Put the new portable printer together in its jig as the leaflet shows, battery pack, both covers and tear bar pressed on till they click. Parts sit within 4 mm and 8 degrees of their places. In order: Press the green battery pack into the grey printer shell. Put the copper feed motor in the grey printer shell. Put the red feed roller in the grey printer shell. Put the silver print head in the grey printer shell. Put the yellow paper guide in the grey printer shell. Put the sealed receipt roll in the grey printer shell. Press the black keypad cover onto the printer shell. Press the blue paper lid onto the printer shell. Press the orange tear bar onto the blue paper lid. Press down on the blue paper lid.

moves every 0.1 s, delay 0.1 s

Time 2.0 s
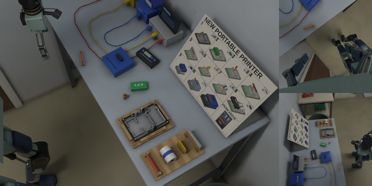C558 R411740452499600497520497402138e372627388

hold
B505500500
B518500500
B534500500
B546500500
B549500500
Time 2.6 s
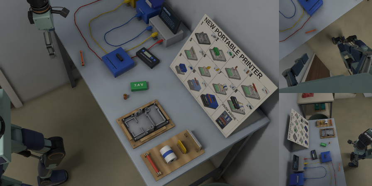C558 R421740454500600497520497402138e379627389

B543500500
B529500500
B513500500
hold
hold
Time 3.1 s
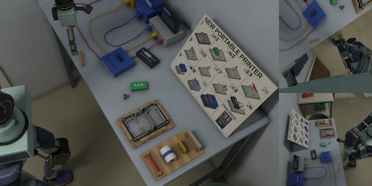C558 R437740458499600497520497402138e398628394

hold
hold
hold
hold
R510504497500500500460
R523509494500501500460
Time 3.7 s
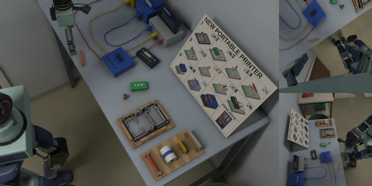C558 R437740458499600497520497402138e398628394

R537515490501501500460
R547519487501501500460
R553521485501502500460
R554522485501502499460
R554522484501501499473
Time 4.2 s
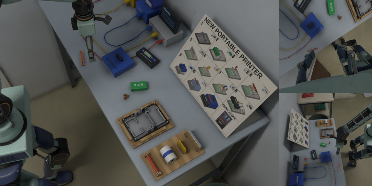C558 R460750452498600498517499402077e410633401

R555522484501501499500
R554522485501502499500
R552523485
R547525486500502499500
R542528488
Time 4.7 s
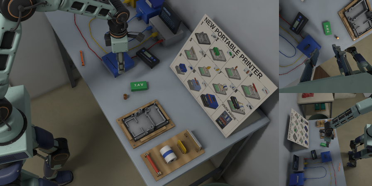C558 R489763443499600499515500401058e429644408

R532530492501501498500
R522530494
R511524497
R505517500
R501508501
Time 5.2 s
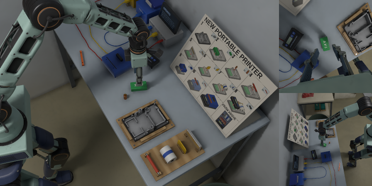C558 R502777440499600500513500401058e439652410

R500502500
hold
hold
hold
R500508500
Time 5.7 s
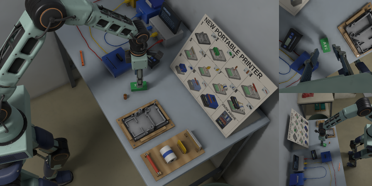C558 R502779440500600500513500401058e439653410

R500515500500501500500
R500520500500502501500
R500520501
R500518501
R500513501
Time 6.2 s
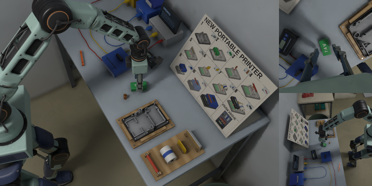C558 R502787440499600500512500401058e443658412

R500507500500500499500
hold
hold
R500499500500500500460
R500500500500500500460
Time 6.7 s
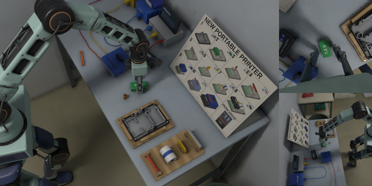C558 R502790440500600500512500401057e444659413

R500500500500500500460
R500500500500500500460
R500500500500500500462
hold
hold
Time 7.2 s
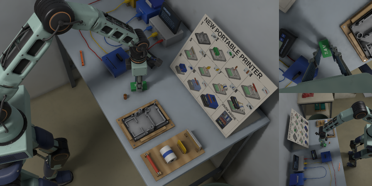C558 R502790440500600500512500401037e444659413

hold
R500488499500501500500
R500475496500503500500
R498462486500509500500
R497458472500517500500
R496466457500527501500
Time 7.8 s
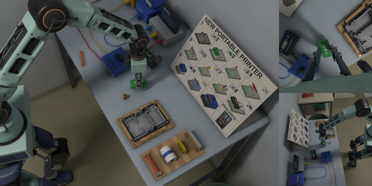C558 R502778435501600500501500400037e437650408

R495480446500534501500
R495492441500538501500
R495499441500538501500
R496504443499536501500e499495491
R496509448499533500500
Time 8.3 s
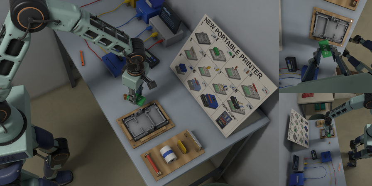C558 R499770405500600501439500420037e433642398

R497517458499527500500
R497522469499520500500
R499521483499511500500
R500516494500504500500
R499509499
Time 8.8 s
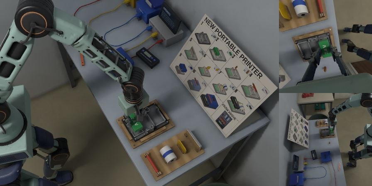C558 R498780388500600500414500449037e439646397

R500503500
hold
hold
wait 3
R500504500
R499508500499501500500
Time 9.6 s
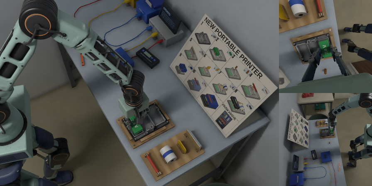C558 R498781388500600500414500449037e439646397

R499511500
R500510501
R500511500
R500513500
R500511500
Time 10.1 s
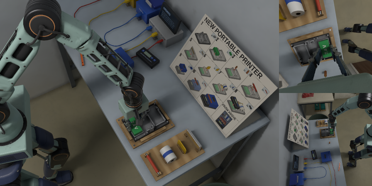C558 R498786388500600499414500450037e442649398

R500508500
R500505500500500501500
R500502500
hold
hold
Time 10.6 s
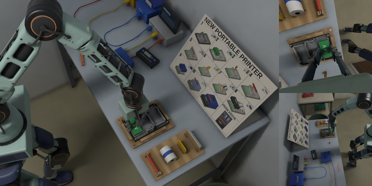C558 R498786388500600499414499450037e442649398

R500502500500500501513
hold
hold
hold
hold
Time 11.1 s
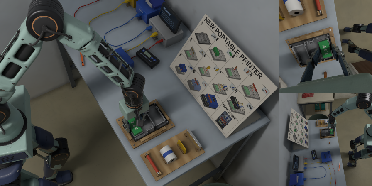C558 R498787388499600499414499450050e442649398

hold
R500491500
R499480502500498499485
R496472513500492499500
R492470527500484500500
R489479540500476501500
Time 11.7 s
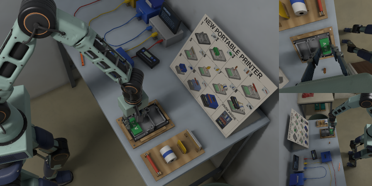C558 R497778392500600500418500443035e434643398

R487490549500471500500
R486498551500470500500
R487501548500471500500
R489505542500475500500
R492508532501481500500
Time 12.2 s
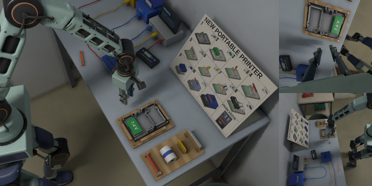C558 R490774418500600499459499409035e429642404

R494510521501487500500
R497509510501493500500
R499505504
R500502501
hold
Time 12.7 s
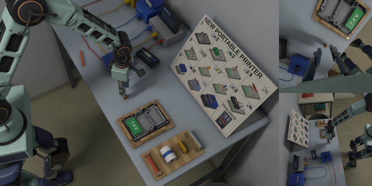C558 R487778426500600500475500403035e430643406

R500500500
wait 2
R500507500
R500515500499500501500
R500519500
R500519500
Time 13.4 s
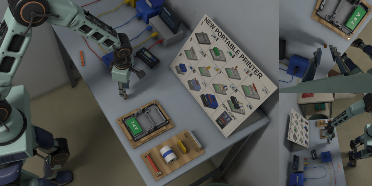C558 R487782426499600499474499403035e433646408

R500516500
R500513500
hold
R500502499
hold
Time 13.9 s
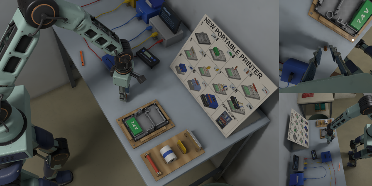C558 R487789426499600499474499403035e436649409

R500500500500500500465
hold
hold
hold
hold
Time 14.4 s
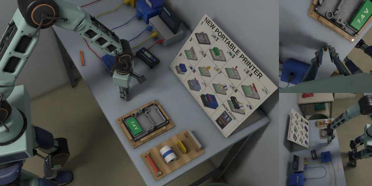C558 R487789426499600499474499403014e436649409

hold
hold
hold
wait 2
R500490500
R502479499500498500500
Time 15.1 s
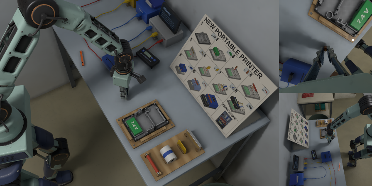C558 R487788426499600499474499403014e435648408

R507466494500493500500
R514461489500487500500
R525468481500477500500
R533482475500469501500
R536495473500467501500
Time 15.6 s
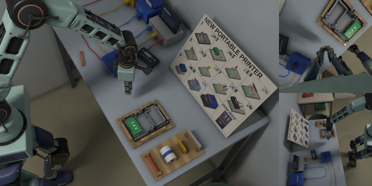C558 R494772421500600499495499400014e432643401

R535503474500467500500
R528512479500473499500
R521518485500480499500
R512518491500488499500
R504513497
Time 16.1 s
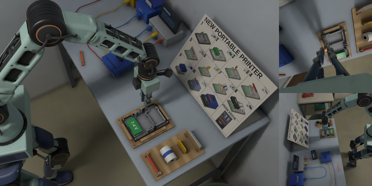C558 R510775409499600500547500412014e445649392

R501507500
hold
hold
hold
hold
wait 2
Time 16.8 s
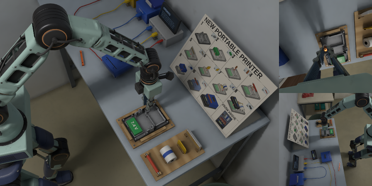C558 R511779408500600500550500413014e447651392

R499505500e501503505
R499509500499500501500
R499510501
R500508500
R500508500
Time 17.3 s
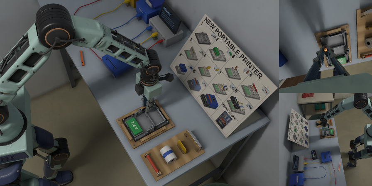C558 R511783408498600499550500413014e448653394

R500509500
R500506500
hold
hold
R500501500500500500512
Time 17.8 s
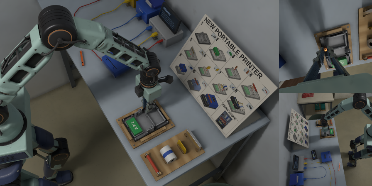C558 R511785408499600499550500413014e449654395

hold
hold
hold
hold
hold
R500489499
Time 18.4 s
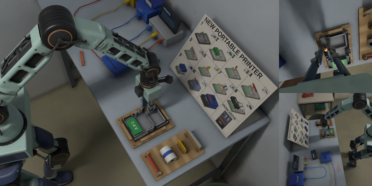C558 R511785408499600499550500413026e449654395

R501479496500502500504
R501471483500513500500
R502470469500524500500
R503478458500531500500
R504488454500535500500
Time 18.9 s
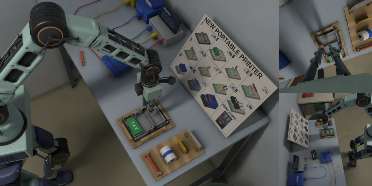C558 R512773399499600499527499404030e444647390

R504496452500537499500
R504499451500537499500
R504500451500537500500
R504501451500537500500
R504503453500536500500
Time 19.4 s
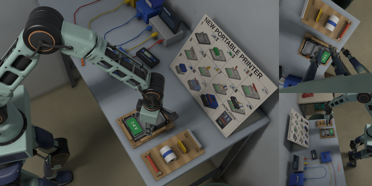C558 R514771372499600500459500409030e446647383

R503504454500535500500
R503509458500531500500
R503514467499525499500
R502515480499516499500
R501513491500507500500
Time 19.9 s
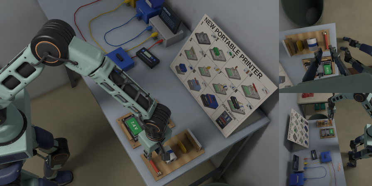C558 R516776351500600500416500446030e452652378

R500507497500502500500
R500502499
hold
hold
hold
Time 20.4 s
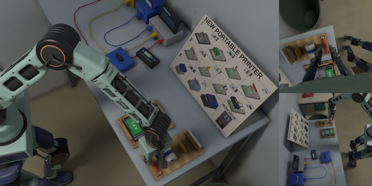C558 R516779349500600500414500449030e453653378

R500507501
R500515501500501500500
R500520500500501501500
R500520499
R500517499
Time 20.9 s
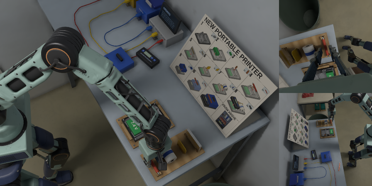C558 R516785350499600500414499450030e455656378

R500512500
R500506501
hold
hold
R500500500500500500470
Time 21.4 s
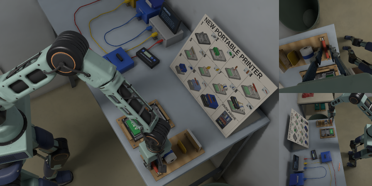C558 R516789350499600500414499450030e458659377

hold
hold
hold
hold
hold
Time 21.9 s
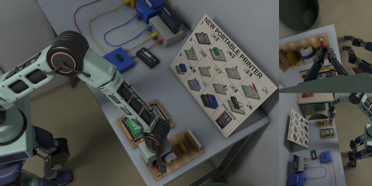C558 R516789350499600500414499450011e458659377

hold
hold
R500488501
R499476505
R497468519499500500500
R494468536498500500500
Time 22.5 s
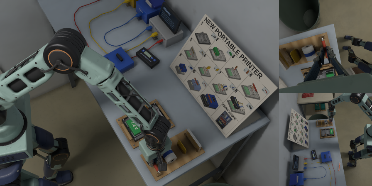C558 R516784351499600500414500450011e455656378

R493477551498500499500
R492489558497500499500e480491536
R493498559497500499500e483497537
R493502558498500499500e485500533
R493506550499500499500
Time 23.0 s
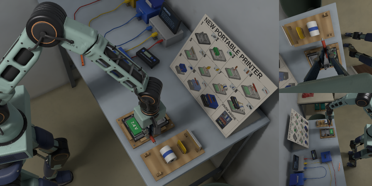C558 R512774377502600495414499450011e444649395

R494509541499500499500
R497511525
R499511511
R500508503
hold
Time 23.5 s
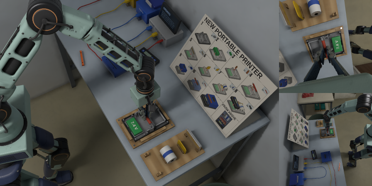C558 R509780395503600493414499450011e441652405

hold
hold
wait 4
R501500499499500500500
R501502499
R501504500
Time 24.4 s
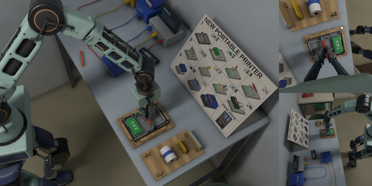C558 R510780395503600493414499450011e441652405

R500504500
R500503500
R499502501
R499501502
R499501501502500501500
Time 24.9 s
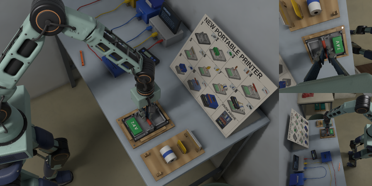C558 R510782395503600493414499450011e442653406

R500501500504500502500
R501502499505500503500
R501503499505500502500
R500504499503500501500
R500503499
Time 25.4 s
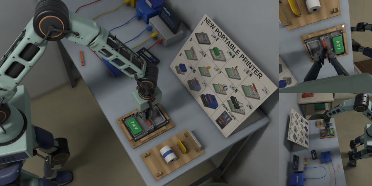C558 R510783395499600500414500450011e445653401

R500502500
R500501500
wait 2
R500501500500500500510
R500501500500500500509
hold
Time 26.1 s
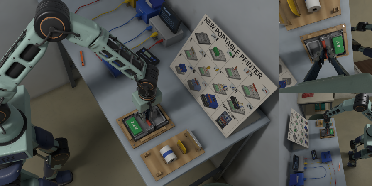C558 R510784395499600500414500450014e445654401

hold
hold
hold
R500491500
R502481499500500500508
R513474494
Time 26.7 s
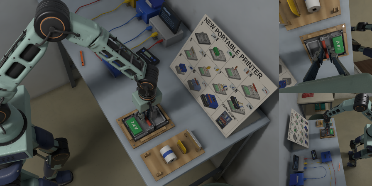C558 R510781395499600500414500450020e444652401

R526472487
R539479481
R545489479
R548496477
R548499477
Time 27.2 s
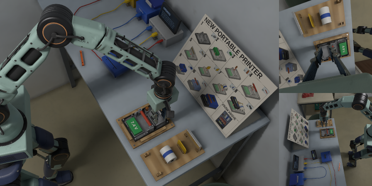C558 R526771388499600500413499450028e450656396

R547501478
R544501479
R539502482
R532502486500500499500
R522503491
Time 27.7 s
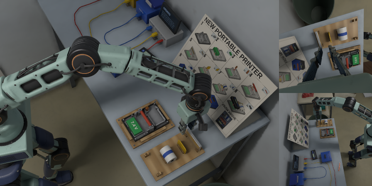C558 R551771376498600500413499450028e469681384

R514503494
R507502497
hold
hold
hold
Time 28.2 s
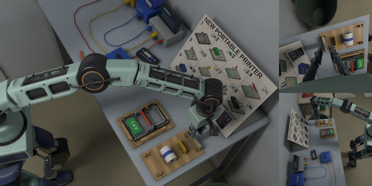C558 R557772373499600500413499450028e471686381

hold
R500507500
R501514500
R501520501
R501520501
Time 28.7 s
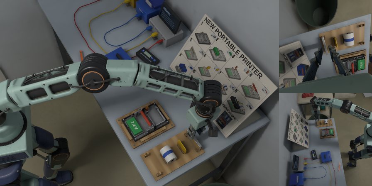C558 R557776373499600500413499450028e472688381

R500517500
R500513500
R501507500
hold
hold
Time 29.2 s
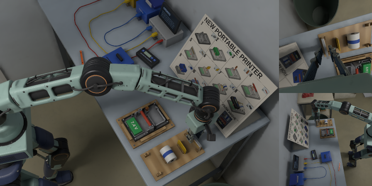C558 R557783374499600500413499450028e473691381

R500499499499500500472
hold
hold
hold
hold
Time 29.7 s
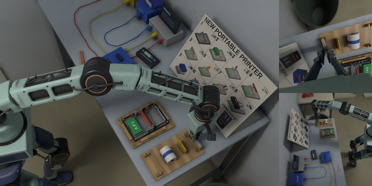C558 R557783373499600499413499450009e473691382

hold
hold
hold
R499490500
R497478501
R488466505
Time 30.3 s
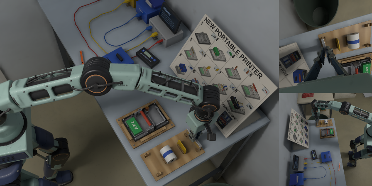C558 R557780374499600500413499450009e472688382

R476462510
R461468516499500499500
R450481520498500499500e461444530
R444492523498500500500
R444498523498500501500
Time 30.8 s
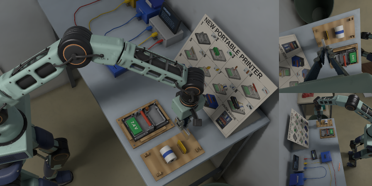C558 R541766380502600499414501450009e458664391

R445502521498500501500
R448503521498500500500
R455506518
R463509515499500501500
R478511509499500501500
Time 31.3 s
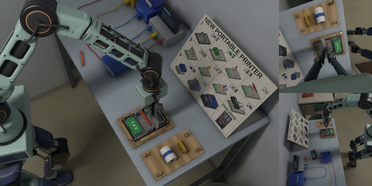C558 R511767392503600495414500450009e436645401

R490511504
R497507501
hold
hold
hold
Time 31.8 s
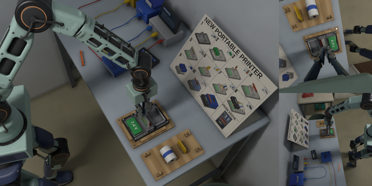C558 R506771394502600494414499450009e436645402

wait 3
R500503500501500499500
R500505500501500498500
R500506500501500498500
R500505500
R500504500
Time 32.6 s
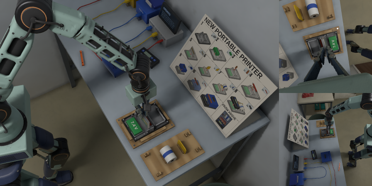C558 R506773394505600496414502450009e436645401

R500503500
R499501501
R499500502
R500500501501500501500
R501501499503500502500
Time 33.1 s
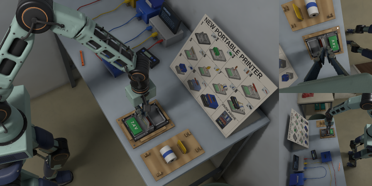C558 R506774394504600496414502450009e437646401

R501502498504500502500
R501503498503500501500
R500505499502500501500
R500508499
R500509500
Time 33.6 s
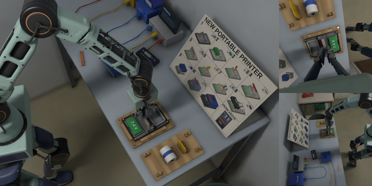C558 R506776393501600501414502450009e439647398

R500509500
R500509500
R500508500
R500505500
hold
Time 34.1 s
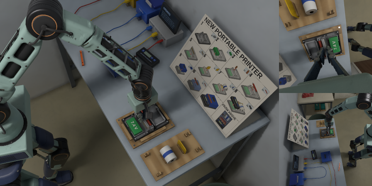C558 R506781393501600501414502450009e442649399

hold
R500500500500500500511
hold
hold
hold
hold
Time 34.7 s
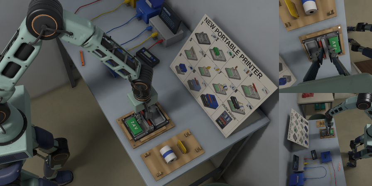C558 R506781393502600501414502450020e442649399

hold
R502491498
R506482495
R520482486500500500503
R536487476
R545493469499500501500
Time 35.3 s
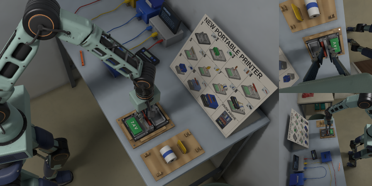C558 R512774389502600501414502450023e444650396

R546497467499500501500
R545500469
R543501471500500500500
R537501474
R529502479500500500500
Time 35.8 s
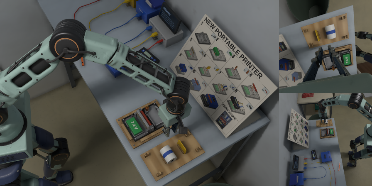C558 R535773374499600500413499450023e458663389

R520503486
R513503492
R507502496
hold
hold
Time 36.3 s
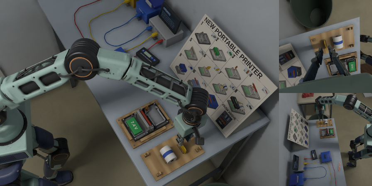C558 R545775367499600500413499450023e465672383

hold
hold
R500507500499500500500
R500514500
R500519500
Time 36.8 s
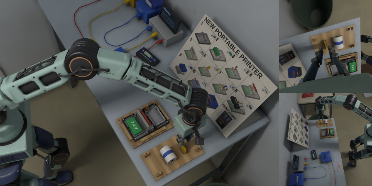C558 R545776367499600500413499450023e465673383

R499519499
R499516499
R500512500
R500507500
hold
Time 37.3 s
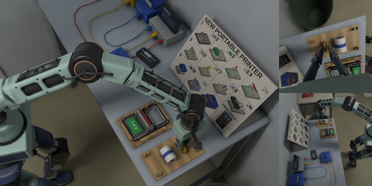C558 R545785367499600499413499450023e467677383

hold
R501499500500500500477
R501500500
hold
hold
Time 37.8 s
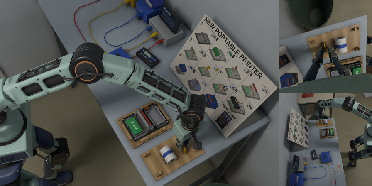C558 R545785367499600499413499450014e468677383

hold
hold
hold
hold
R499490500
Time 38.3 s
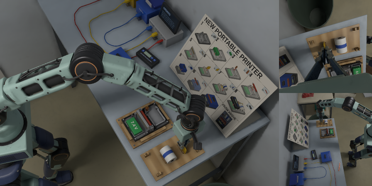C558 R545785366499600499413499450002e468677383

R498480502500498500500
R492472510500488500500
R486471520500477500500
R480478528500470499500e480471513
R477487531500465500500
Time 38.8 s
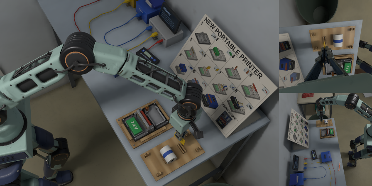C558 R540772374501600500432500427002e460665387

R477495531500463500500
R477498531500463500500
R477500531500464500500
R477500532500464499500
R478501531500464499500
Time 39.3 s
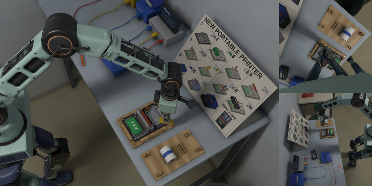C558 R528771390502600500488500401002e452656389

R478503530500465499500
R479506529500468500500
R482508525500472500500
R489510516500482500500
R495511507500491500500
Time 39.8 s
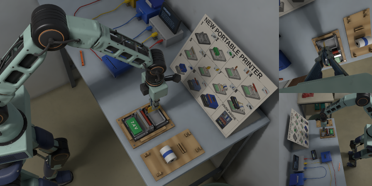C558 R517774405503600501546500411002e446650391

R498508502
hold
R500500500
hold
hold
hold
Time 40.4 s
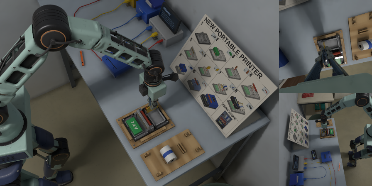C558 R516776406503600502550500413002e447651391

hold
R500502501500500499500
R500503501501500499500
R500504501
R501504500
R500504500
R500503500
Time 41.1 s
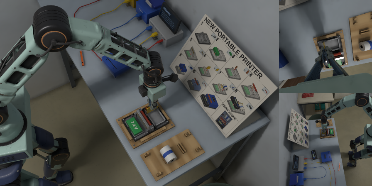C558 R516778406504600503550500413002e447651391

hold
hold
R501501501499499502500
R501501501498499504500
R500502501
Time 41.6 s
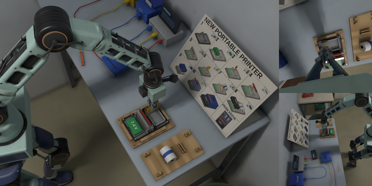C558 R516779406502600502551501414002e449653392

hold
hold
R500501501
hold
R499501501
R499501500501500498500
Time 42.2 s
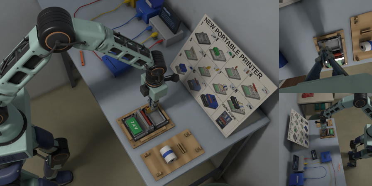C558 R517779406500600501551500414002e449653392

R498501499502500497500
R499501499502500498500
hold
R500500500500500500500
hold
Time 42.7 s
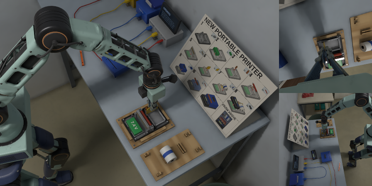C558 R516779406504600503551501414002e448651391

hold
R499500499
hold
R499501499500500501500
R500501500499500502500
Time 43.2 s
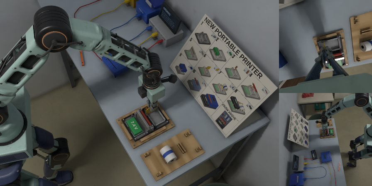C558 R516779406504600503551500414002e448651391

R501502501498500503500
R501502501498500503500
R501505500
R501507500
R501508500
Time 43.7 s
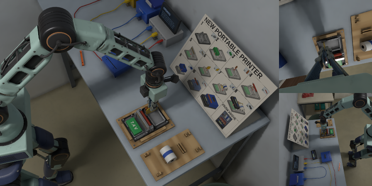C558 R516781406500600500551500414002e450654392

R500507500
hold
hold
R500502500500500500510
R500502500500500500507
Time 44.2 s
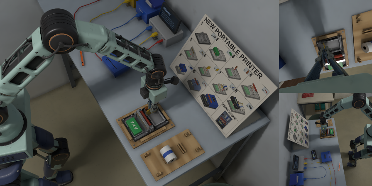C558 R516783406500600500550500414002e451655392

hold
hold
R499501501
hold
hold
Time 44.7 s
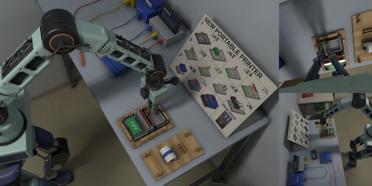C558 R516783406500600500550500414013e451655392

hold
R500492500
R501483497500497500540
R504478486500487500540
R508480474500476500540
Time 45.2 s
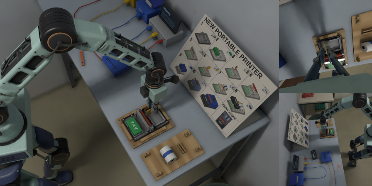C558 R516779405500600501554500416017e449652390

R511486465500469500538
R512492463500466500500
R511497463499466500500
R511499463499466500500
R512500463499465500500
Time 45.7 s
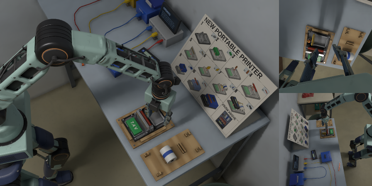C558 R522773386500600500592500461060e452652375

R512500463500465500500
R511500463500465500500
R511501465500467500500
R510501468499469500500
R508502472499473500500
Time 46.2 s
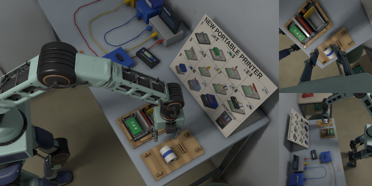C558 R528773369500600500598500519060e454655363

R506503479500480500500
R504503486500488500500
R502503493500494500500
hold
hold
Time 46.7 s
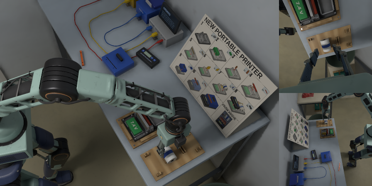C558 R531775359499600500587501550060e456659355

hold
hold
R501509501
R501518501500499500500
R501522501
R500520501500500499500
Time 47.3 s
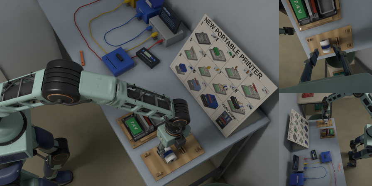C558 R531778359499600500586501550060e458660355

R500518500
R500516500
R500509500
hold
hold
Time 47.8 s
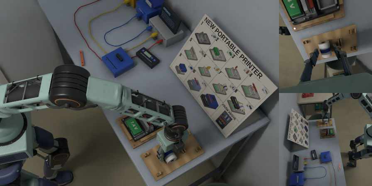C558 R531787359500600500586500550060e460665355

R500500500500500500460
R500500500500500500460
R500500500500500500460
R500500500500500500460
R500500500500500500490
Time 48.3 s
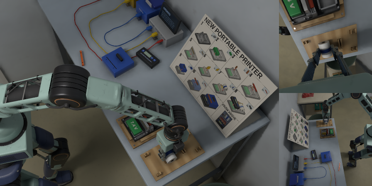C558 R531787359500600500586500550042e460664355

R500500500500500500490
R500500500500500500490
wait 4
R500490501
R499479504
R496470517e489481512
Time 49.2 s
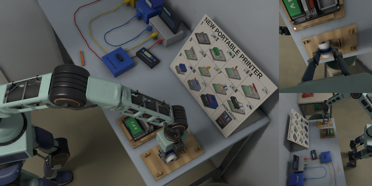C558 R531786359500600500586500550042e460664355

R492469531e487479519
R488477544
R486489551
R486498553
R487502551
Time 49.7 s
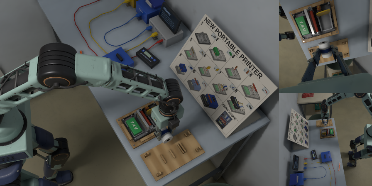C558 R525773380500600499586500550042e453653368

R489505542
R490509534
R494512521
R498511509
R500507502
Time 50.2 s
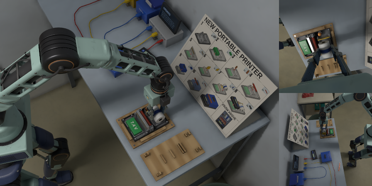C558 R520777398500600499586500550042e454654375

R500502500
hold
hold
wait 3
R500502501
R500505503500499499500
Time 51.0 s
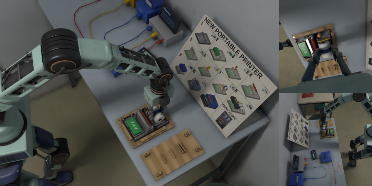C558 R520779398500600500586500550042e455655375

R500509503
R499511501
R499511500
R500509500
R500506500
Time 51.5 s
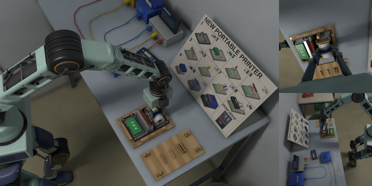C558 R520784399501600500586499551042e456657376

hold
hold
hold
R500500500500500500510
R500500500500500500505
hold
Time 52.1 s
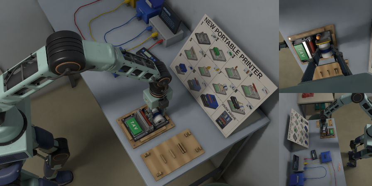C558 R520785399501600500586499551048e457658376

hold
hold
hold
R500490500
R500480500
R499470502500501500500
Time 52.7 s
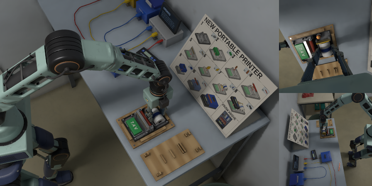C558 R520782399501600500586499551047e456657376

R499465507500504500540
R498463522500511500540
R496466538500518501540
R496477550500523501540
R495489556500526500540
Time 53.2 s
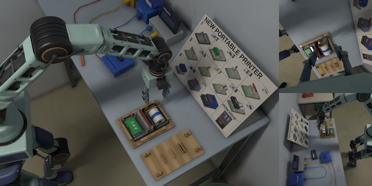C558 R519763414501600500596499528079e448650383

R495497558500528500540
R495499558501528500539
R495500557501527500500
R495500557501527500500
R494501558501528500500
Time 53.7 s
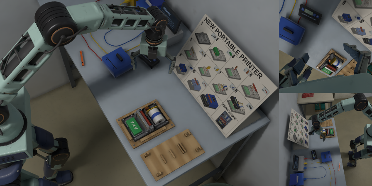C558 R516762445500600500597500476132e448657402

R494502559500528500500
R495506555500526500500
R496513549501523499500
R496522541501520499500
R497528532501515500500
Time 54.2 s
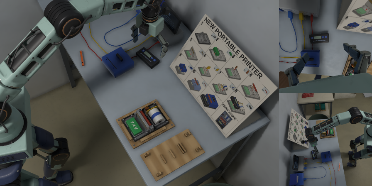C558 R513767472500600499577500437132e448669418

R499532520501509500500
R500532511501506499500
R501525505
R500517502
R500508500
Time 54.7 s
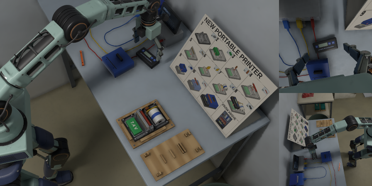C558 R513783480500600500568500427132e450683426

R500502500
R500500500500500500500
R500500500
hold
hold
R501507500
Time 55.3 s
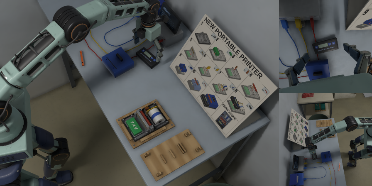C558 R512783480500600500568500427132e450683426

R502516501501501500500
R502520501
R501520500500501500500
R500516500
R500513500
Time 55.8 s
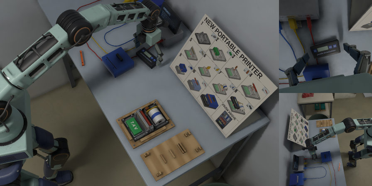C558 R513793480500600500567500426132e451689427

R500507500
R500503500
hold
R500500500500500500460
R500500500500500500460
R500500500500500500460
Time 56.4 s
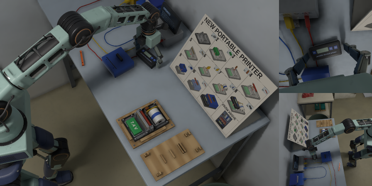C558 R513794480500600500567500426130e451690427

R500500500500500500460
R500500500500500500460
R500500500500500500490
R500500500500500500490
R500500500500500500490
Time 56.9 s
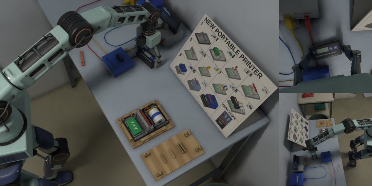C558 R513794480500600500567500426111e451690427

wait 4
R500489499
R500476498
R499461492
R497453484500501500500
R494456470500502500500e487453483
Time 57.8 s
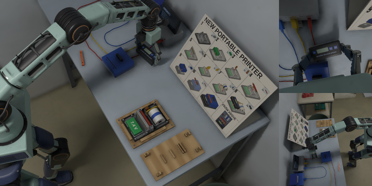C558 R513782478501600501567500426111e449678423

R492465457499503501500
R491479448499503501500
R491490443499504501500
R490498442500504501500
R489500442500504501500
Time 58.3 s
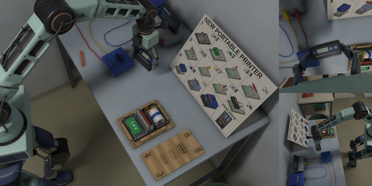C558 R508769452501600501562500422111e442655408

R489500442499504501500
R490500442499504501500
R490500442499503500500
R490500441499503500500
R490501442499504500500
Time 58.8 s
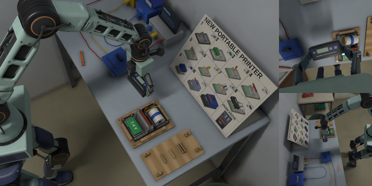C558 R503769423501600501557500418111e438645396

R491503445500504501500
R491509449500504501500
R492516455
R494523467499502500500
R497528478
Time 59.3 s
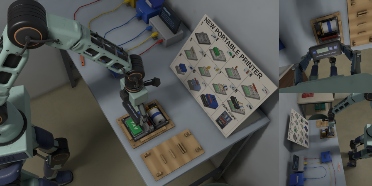C558 R498774392500600501552501414111e438641382

R499524490
R499517497
R500508500
hold
hold
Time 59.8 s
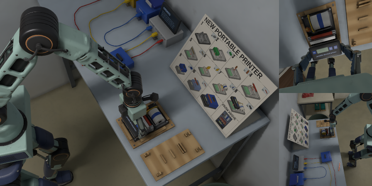C558 R497784389500600500551500414111e442644382

hold
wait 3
R499504499
R499509499500501500500
R500511499
R500510500
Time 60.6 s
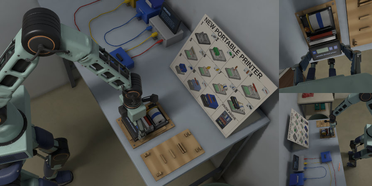C558 R497787388500600500550500413111e444646383

R500510500
R500511500
R500512500
R500511500
R500506500
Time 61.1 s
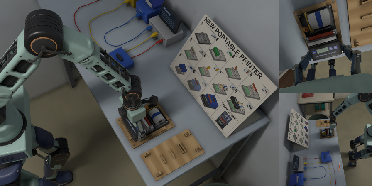C558 R497788388501600501550500414111e445647383

R500501500
R500500500
hold
hold
R500500500500500500513
hold
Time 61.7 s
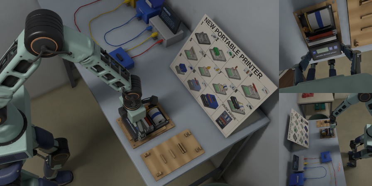C558 R497788388501600500550500414111e445646383

hold
hold
hold
hold
R500491500
R500481501500499500500
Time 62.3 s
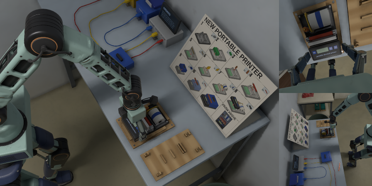C558 R497788388501600500550500414124e444646382

R498470508500496500500
R496466517500491501460
R494471532499482501460
R491479546499474500460
R489490553500470500460
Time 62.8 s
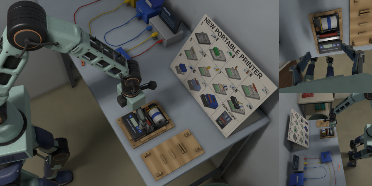C558 R495772399500600500567500426108e434639385

R489496554500469500460
R490499555500469500460
R489500556500469500460
R489501556500469500473
R490501554500470500500e504509522
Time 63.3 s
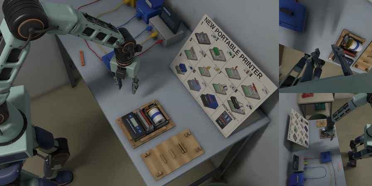C558 R489770426500600500595500470044e434640391

R489500555500469500500
R489500556500469500500
R489500554500470500500
R491501549500472500500
R492502543501475500500
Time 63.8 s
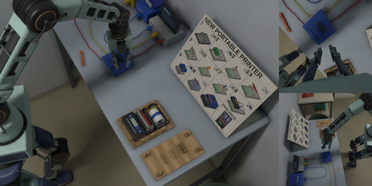C558 R483770458500600499594500533032e437649406

R493502534501481500500
R495502524501487500500
R497503516501491500500
R499503507
hold
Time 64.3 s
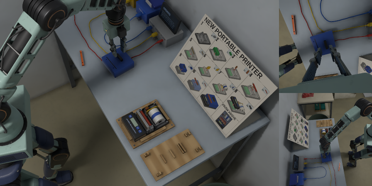C558 R480772473500600500581500559032e439654411

hold
R500500500500500500500
hold
hold
R501507500
R501515501
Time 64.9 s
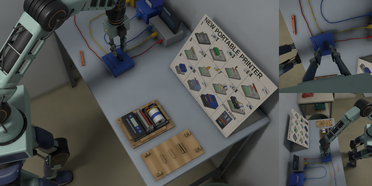C558 R480773473500600500581500559032e440654411

R501520501
R500520501
R500516500
R500513500
R500507500
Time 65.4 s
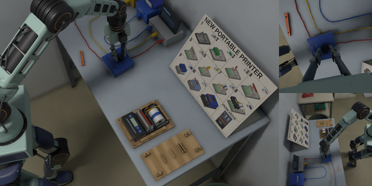C558 R480782473500600500581500558032e442659414

hold
hold
R500500500500500500468
hold
hold
hold
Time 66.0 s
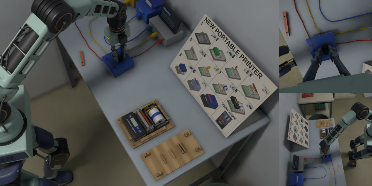C558 R480783473500600500581500558013e443659414

hold
hold
hold
hold
R500490500
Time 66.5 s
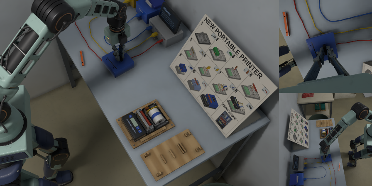C558 R480783473500600500581500558011e443659414

R501478498
R504464492
R508457484500501501500
R514461471500502501500
R519471460
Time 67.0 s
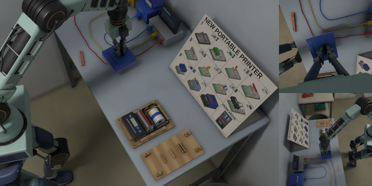C558 R483767469500600500582500558011e440652408

R523483453500502500500
R525492450
R526498449499502501500
R525500449499502501500
R525501449499502500500
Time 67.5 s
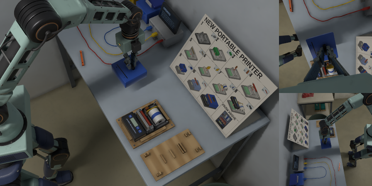C558 R496760442499600500584501555011e440645393

R525500449
R525500449499502500500
R524500450500502500500
R523503453500502500500
R522506456499502499500
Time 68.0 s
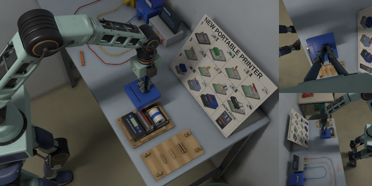C558 R511761412499600501586500552011e444645378

R518512464
R514515473500501500500
R508516485500501500500
R503513494
R500507499
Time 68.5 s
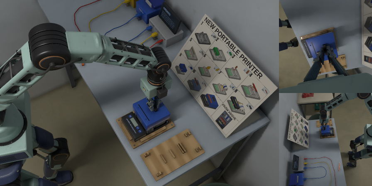C558 R517769400499600500586501550011e449649374

hold
hold
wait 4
R501505501
R501510502501499499500
R501513501
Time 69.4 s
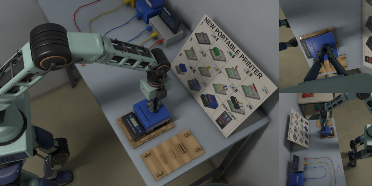C558 R517770400500600500586500550011e450650374

R499512500
R499513500
R499513500
R500512500
R500512500
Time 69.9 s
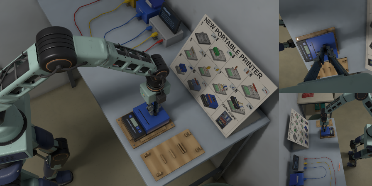C558 R517777400500600500586499551011e453652374

hold
hold
R500506500
R500502500
R500501500
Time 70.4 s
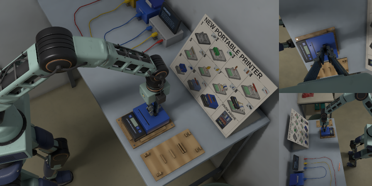C558 R517777400501600501586499551011e452652374

hold
hold
R500501500500500501511
hold
hold
hold
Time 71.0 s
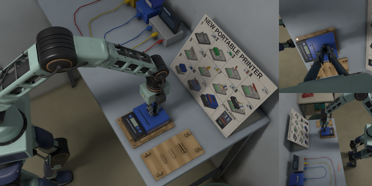C558 R517777400500600501586499551021e453653374

hold
hold
hold
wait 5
R499491500
R496481503500500500508
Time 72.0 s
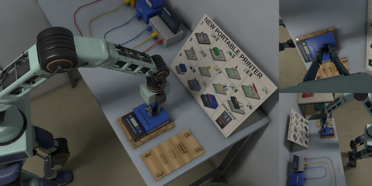C558 R517777400500600500586500551022e453653374

R485477515500501499500
R472480528500503500500
R463487537500504500500
R459494541500504500500
R457498542500505501500e479488523
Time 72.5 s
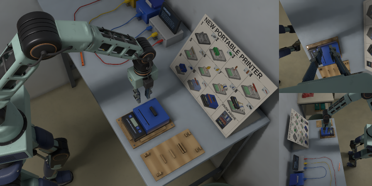C558 R502767415501600501589499546030e441642380

R457499542500505501500
R458500542500504501500
R458500541500504501500
R458501542500505500500
R458500542500505500500
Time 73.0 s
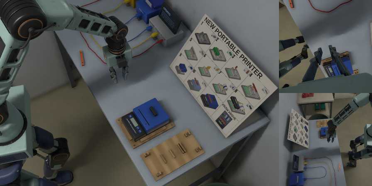C558 R481767435500600500592500539030e432639390

R457500542500504501500
R458500541501504501500
R458500542501504501500
R458500541500504501500
R458502541500504500500
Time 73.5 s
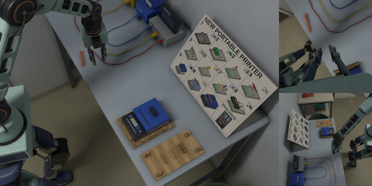C558 R455767460500600500595500530030e423638403

R459504540501504500500
R463510537501504500500
R468517531500504501500
R477525523
R486528514501501500500
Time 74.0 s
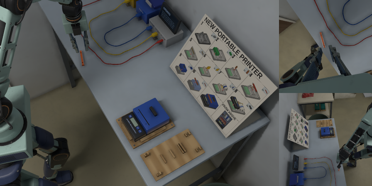C558 R437773477500600499597500524030e418642414

R493524507
R497517503
R500509501
hold
hold
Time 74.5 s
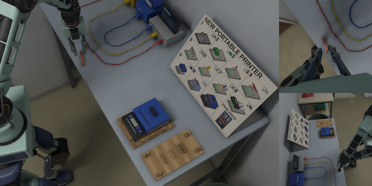C558 R434782480500600500597500523030e419648422

hold
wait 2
R500507500
R500514501500501500500
R501519501
R501520501
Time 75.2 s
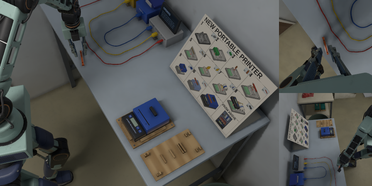C558 R434785480500600500597500523030e420649423

R500518501
R500513500
R500506500
hold
R500500500500500500470
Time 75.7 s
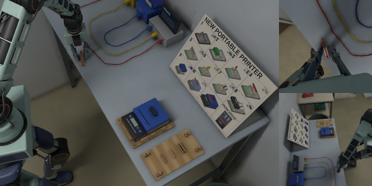C558 R435793480500600500597500523030e422654427

hold
hold
hold
hold
hold
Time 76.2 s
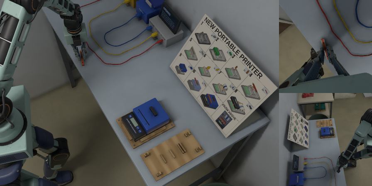C558 R435793480500600500597500523011e422654427

hold
hold
R500490499
R502477498
R508464494
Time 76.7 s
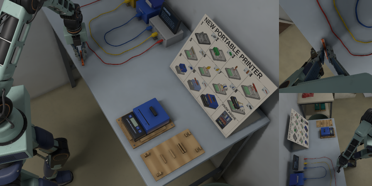C558 R435792480500600500597500523011e421653426

R515457488500499501500
R527463478500497501500
R537473471500496500500
R543486466499496500500
R544495464499496500500
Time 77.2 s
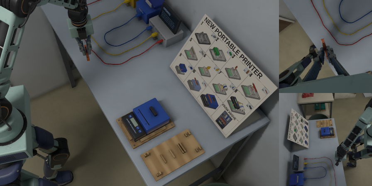C558 R448772470500600501596500527011e424642408

R545499463499496500500
R545500461500496500500
R542501460500496500500
R541501458499495499500
R539500456499495499500
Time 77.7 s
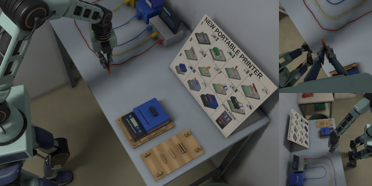C558 R470771451499600501594500534011e432641399

R537500455500496500500e510500480
R534500453500496500500e509500479
R531500451499495499500
R528500449499495499500
R526500449500496500500
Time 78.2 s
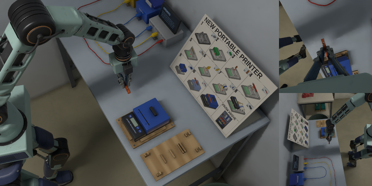C558 R490772426500600500591500542011e438642386

R524500450500496500500
R522500452499496500500
R518501459499497500500
R516503466499497500500
R510506478
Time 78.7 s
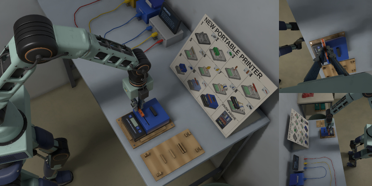C558 R502772400499600500587500549011e442643373

R505507488500499499500
R503504495
hold
hold
hold
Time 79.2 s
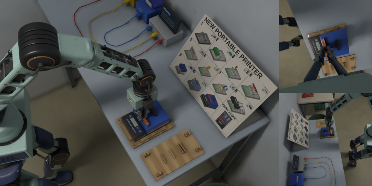C558 R506774393500600500586500551011e444645370

hold
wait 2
R500503500501500501500
R500506500
R500507500501500501500
R500505500
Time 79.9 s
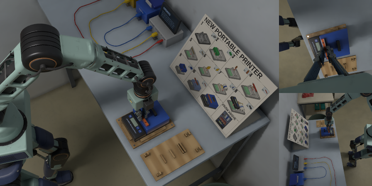C558 R506776394499600501586500551011e445645370

hold
R500501500
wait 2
R500504500
R500507500
R500509500
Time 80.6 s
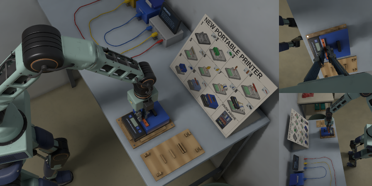C558 R506777394499600501586500551011e446646370

R500511500
R500512500
R500510500
R500506500
R499502500
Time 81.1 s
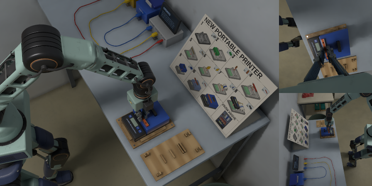C558 R506777394500600501586500551011e446646370

R499501500
hold
hold
R500501500500500501511
hold
hold
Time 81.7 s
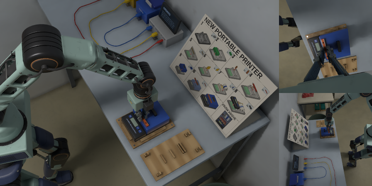C558 R505777394499600501586500551015e446646370

hold
hold
hold
R500491500
R499480500500500500540
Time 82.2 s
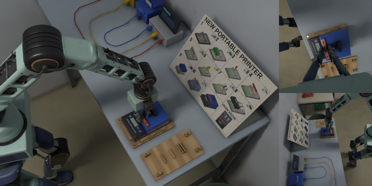C558 R506776394499600501586500551022e446646370

R496468498500500500540
R492462495500500500540
R484461491501500500540
R477464488500499500540
R475472485500500501540
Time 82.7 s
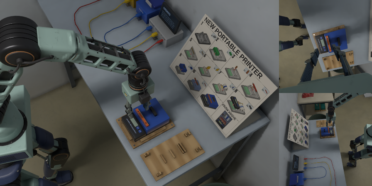C558 R499756390500600502586499551070e431635367

R476480486500500501540
R481488489500500501536
R487493493
R494497496
hold
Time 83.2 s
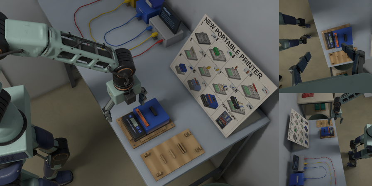C558 R490750385500600502586499551120e420630366

hold
hold
hold
hold
hold
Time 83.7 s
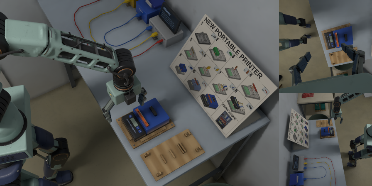C558 R490750385499600502586500551120e420630366

hold
hold
hold
hold
hold
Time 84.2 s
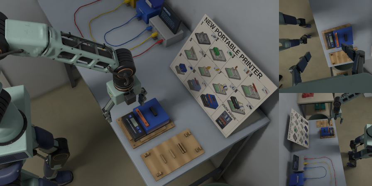C558 R491750385499600502586500551120e420630366

done
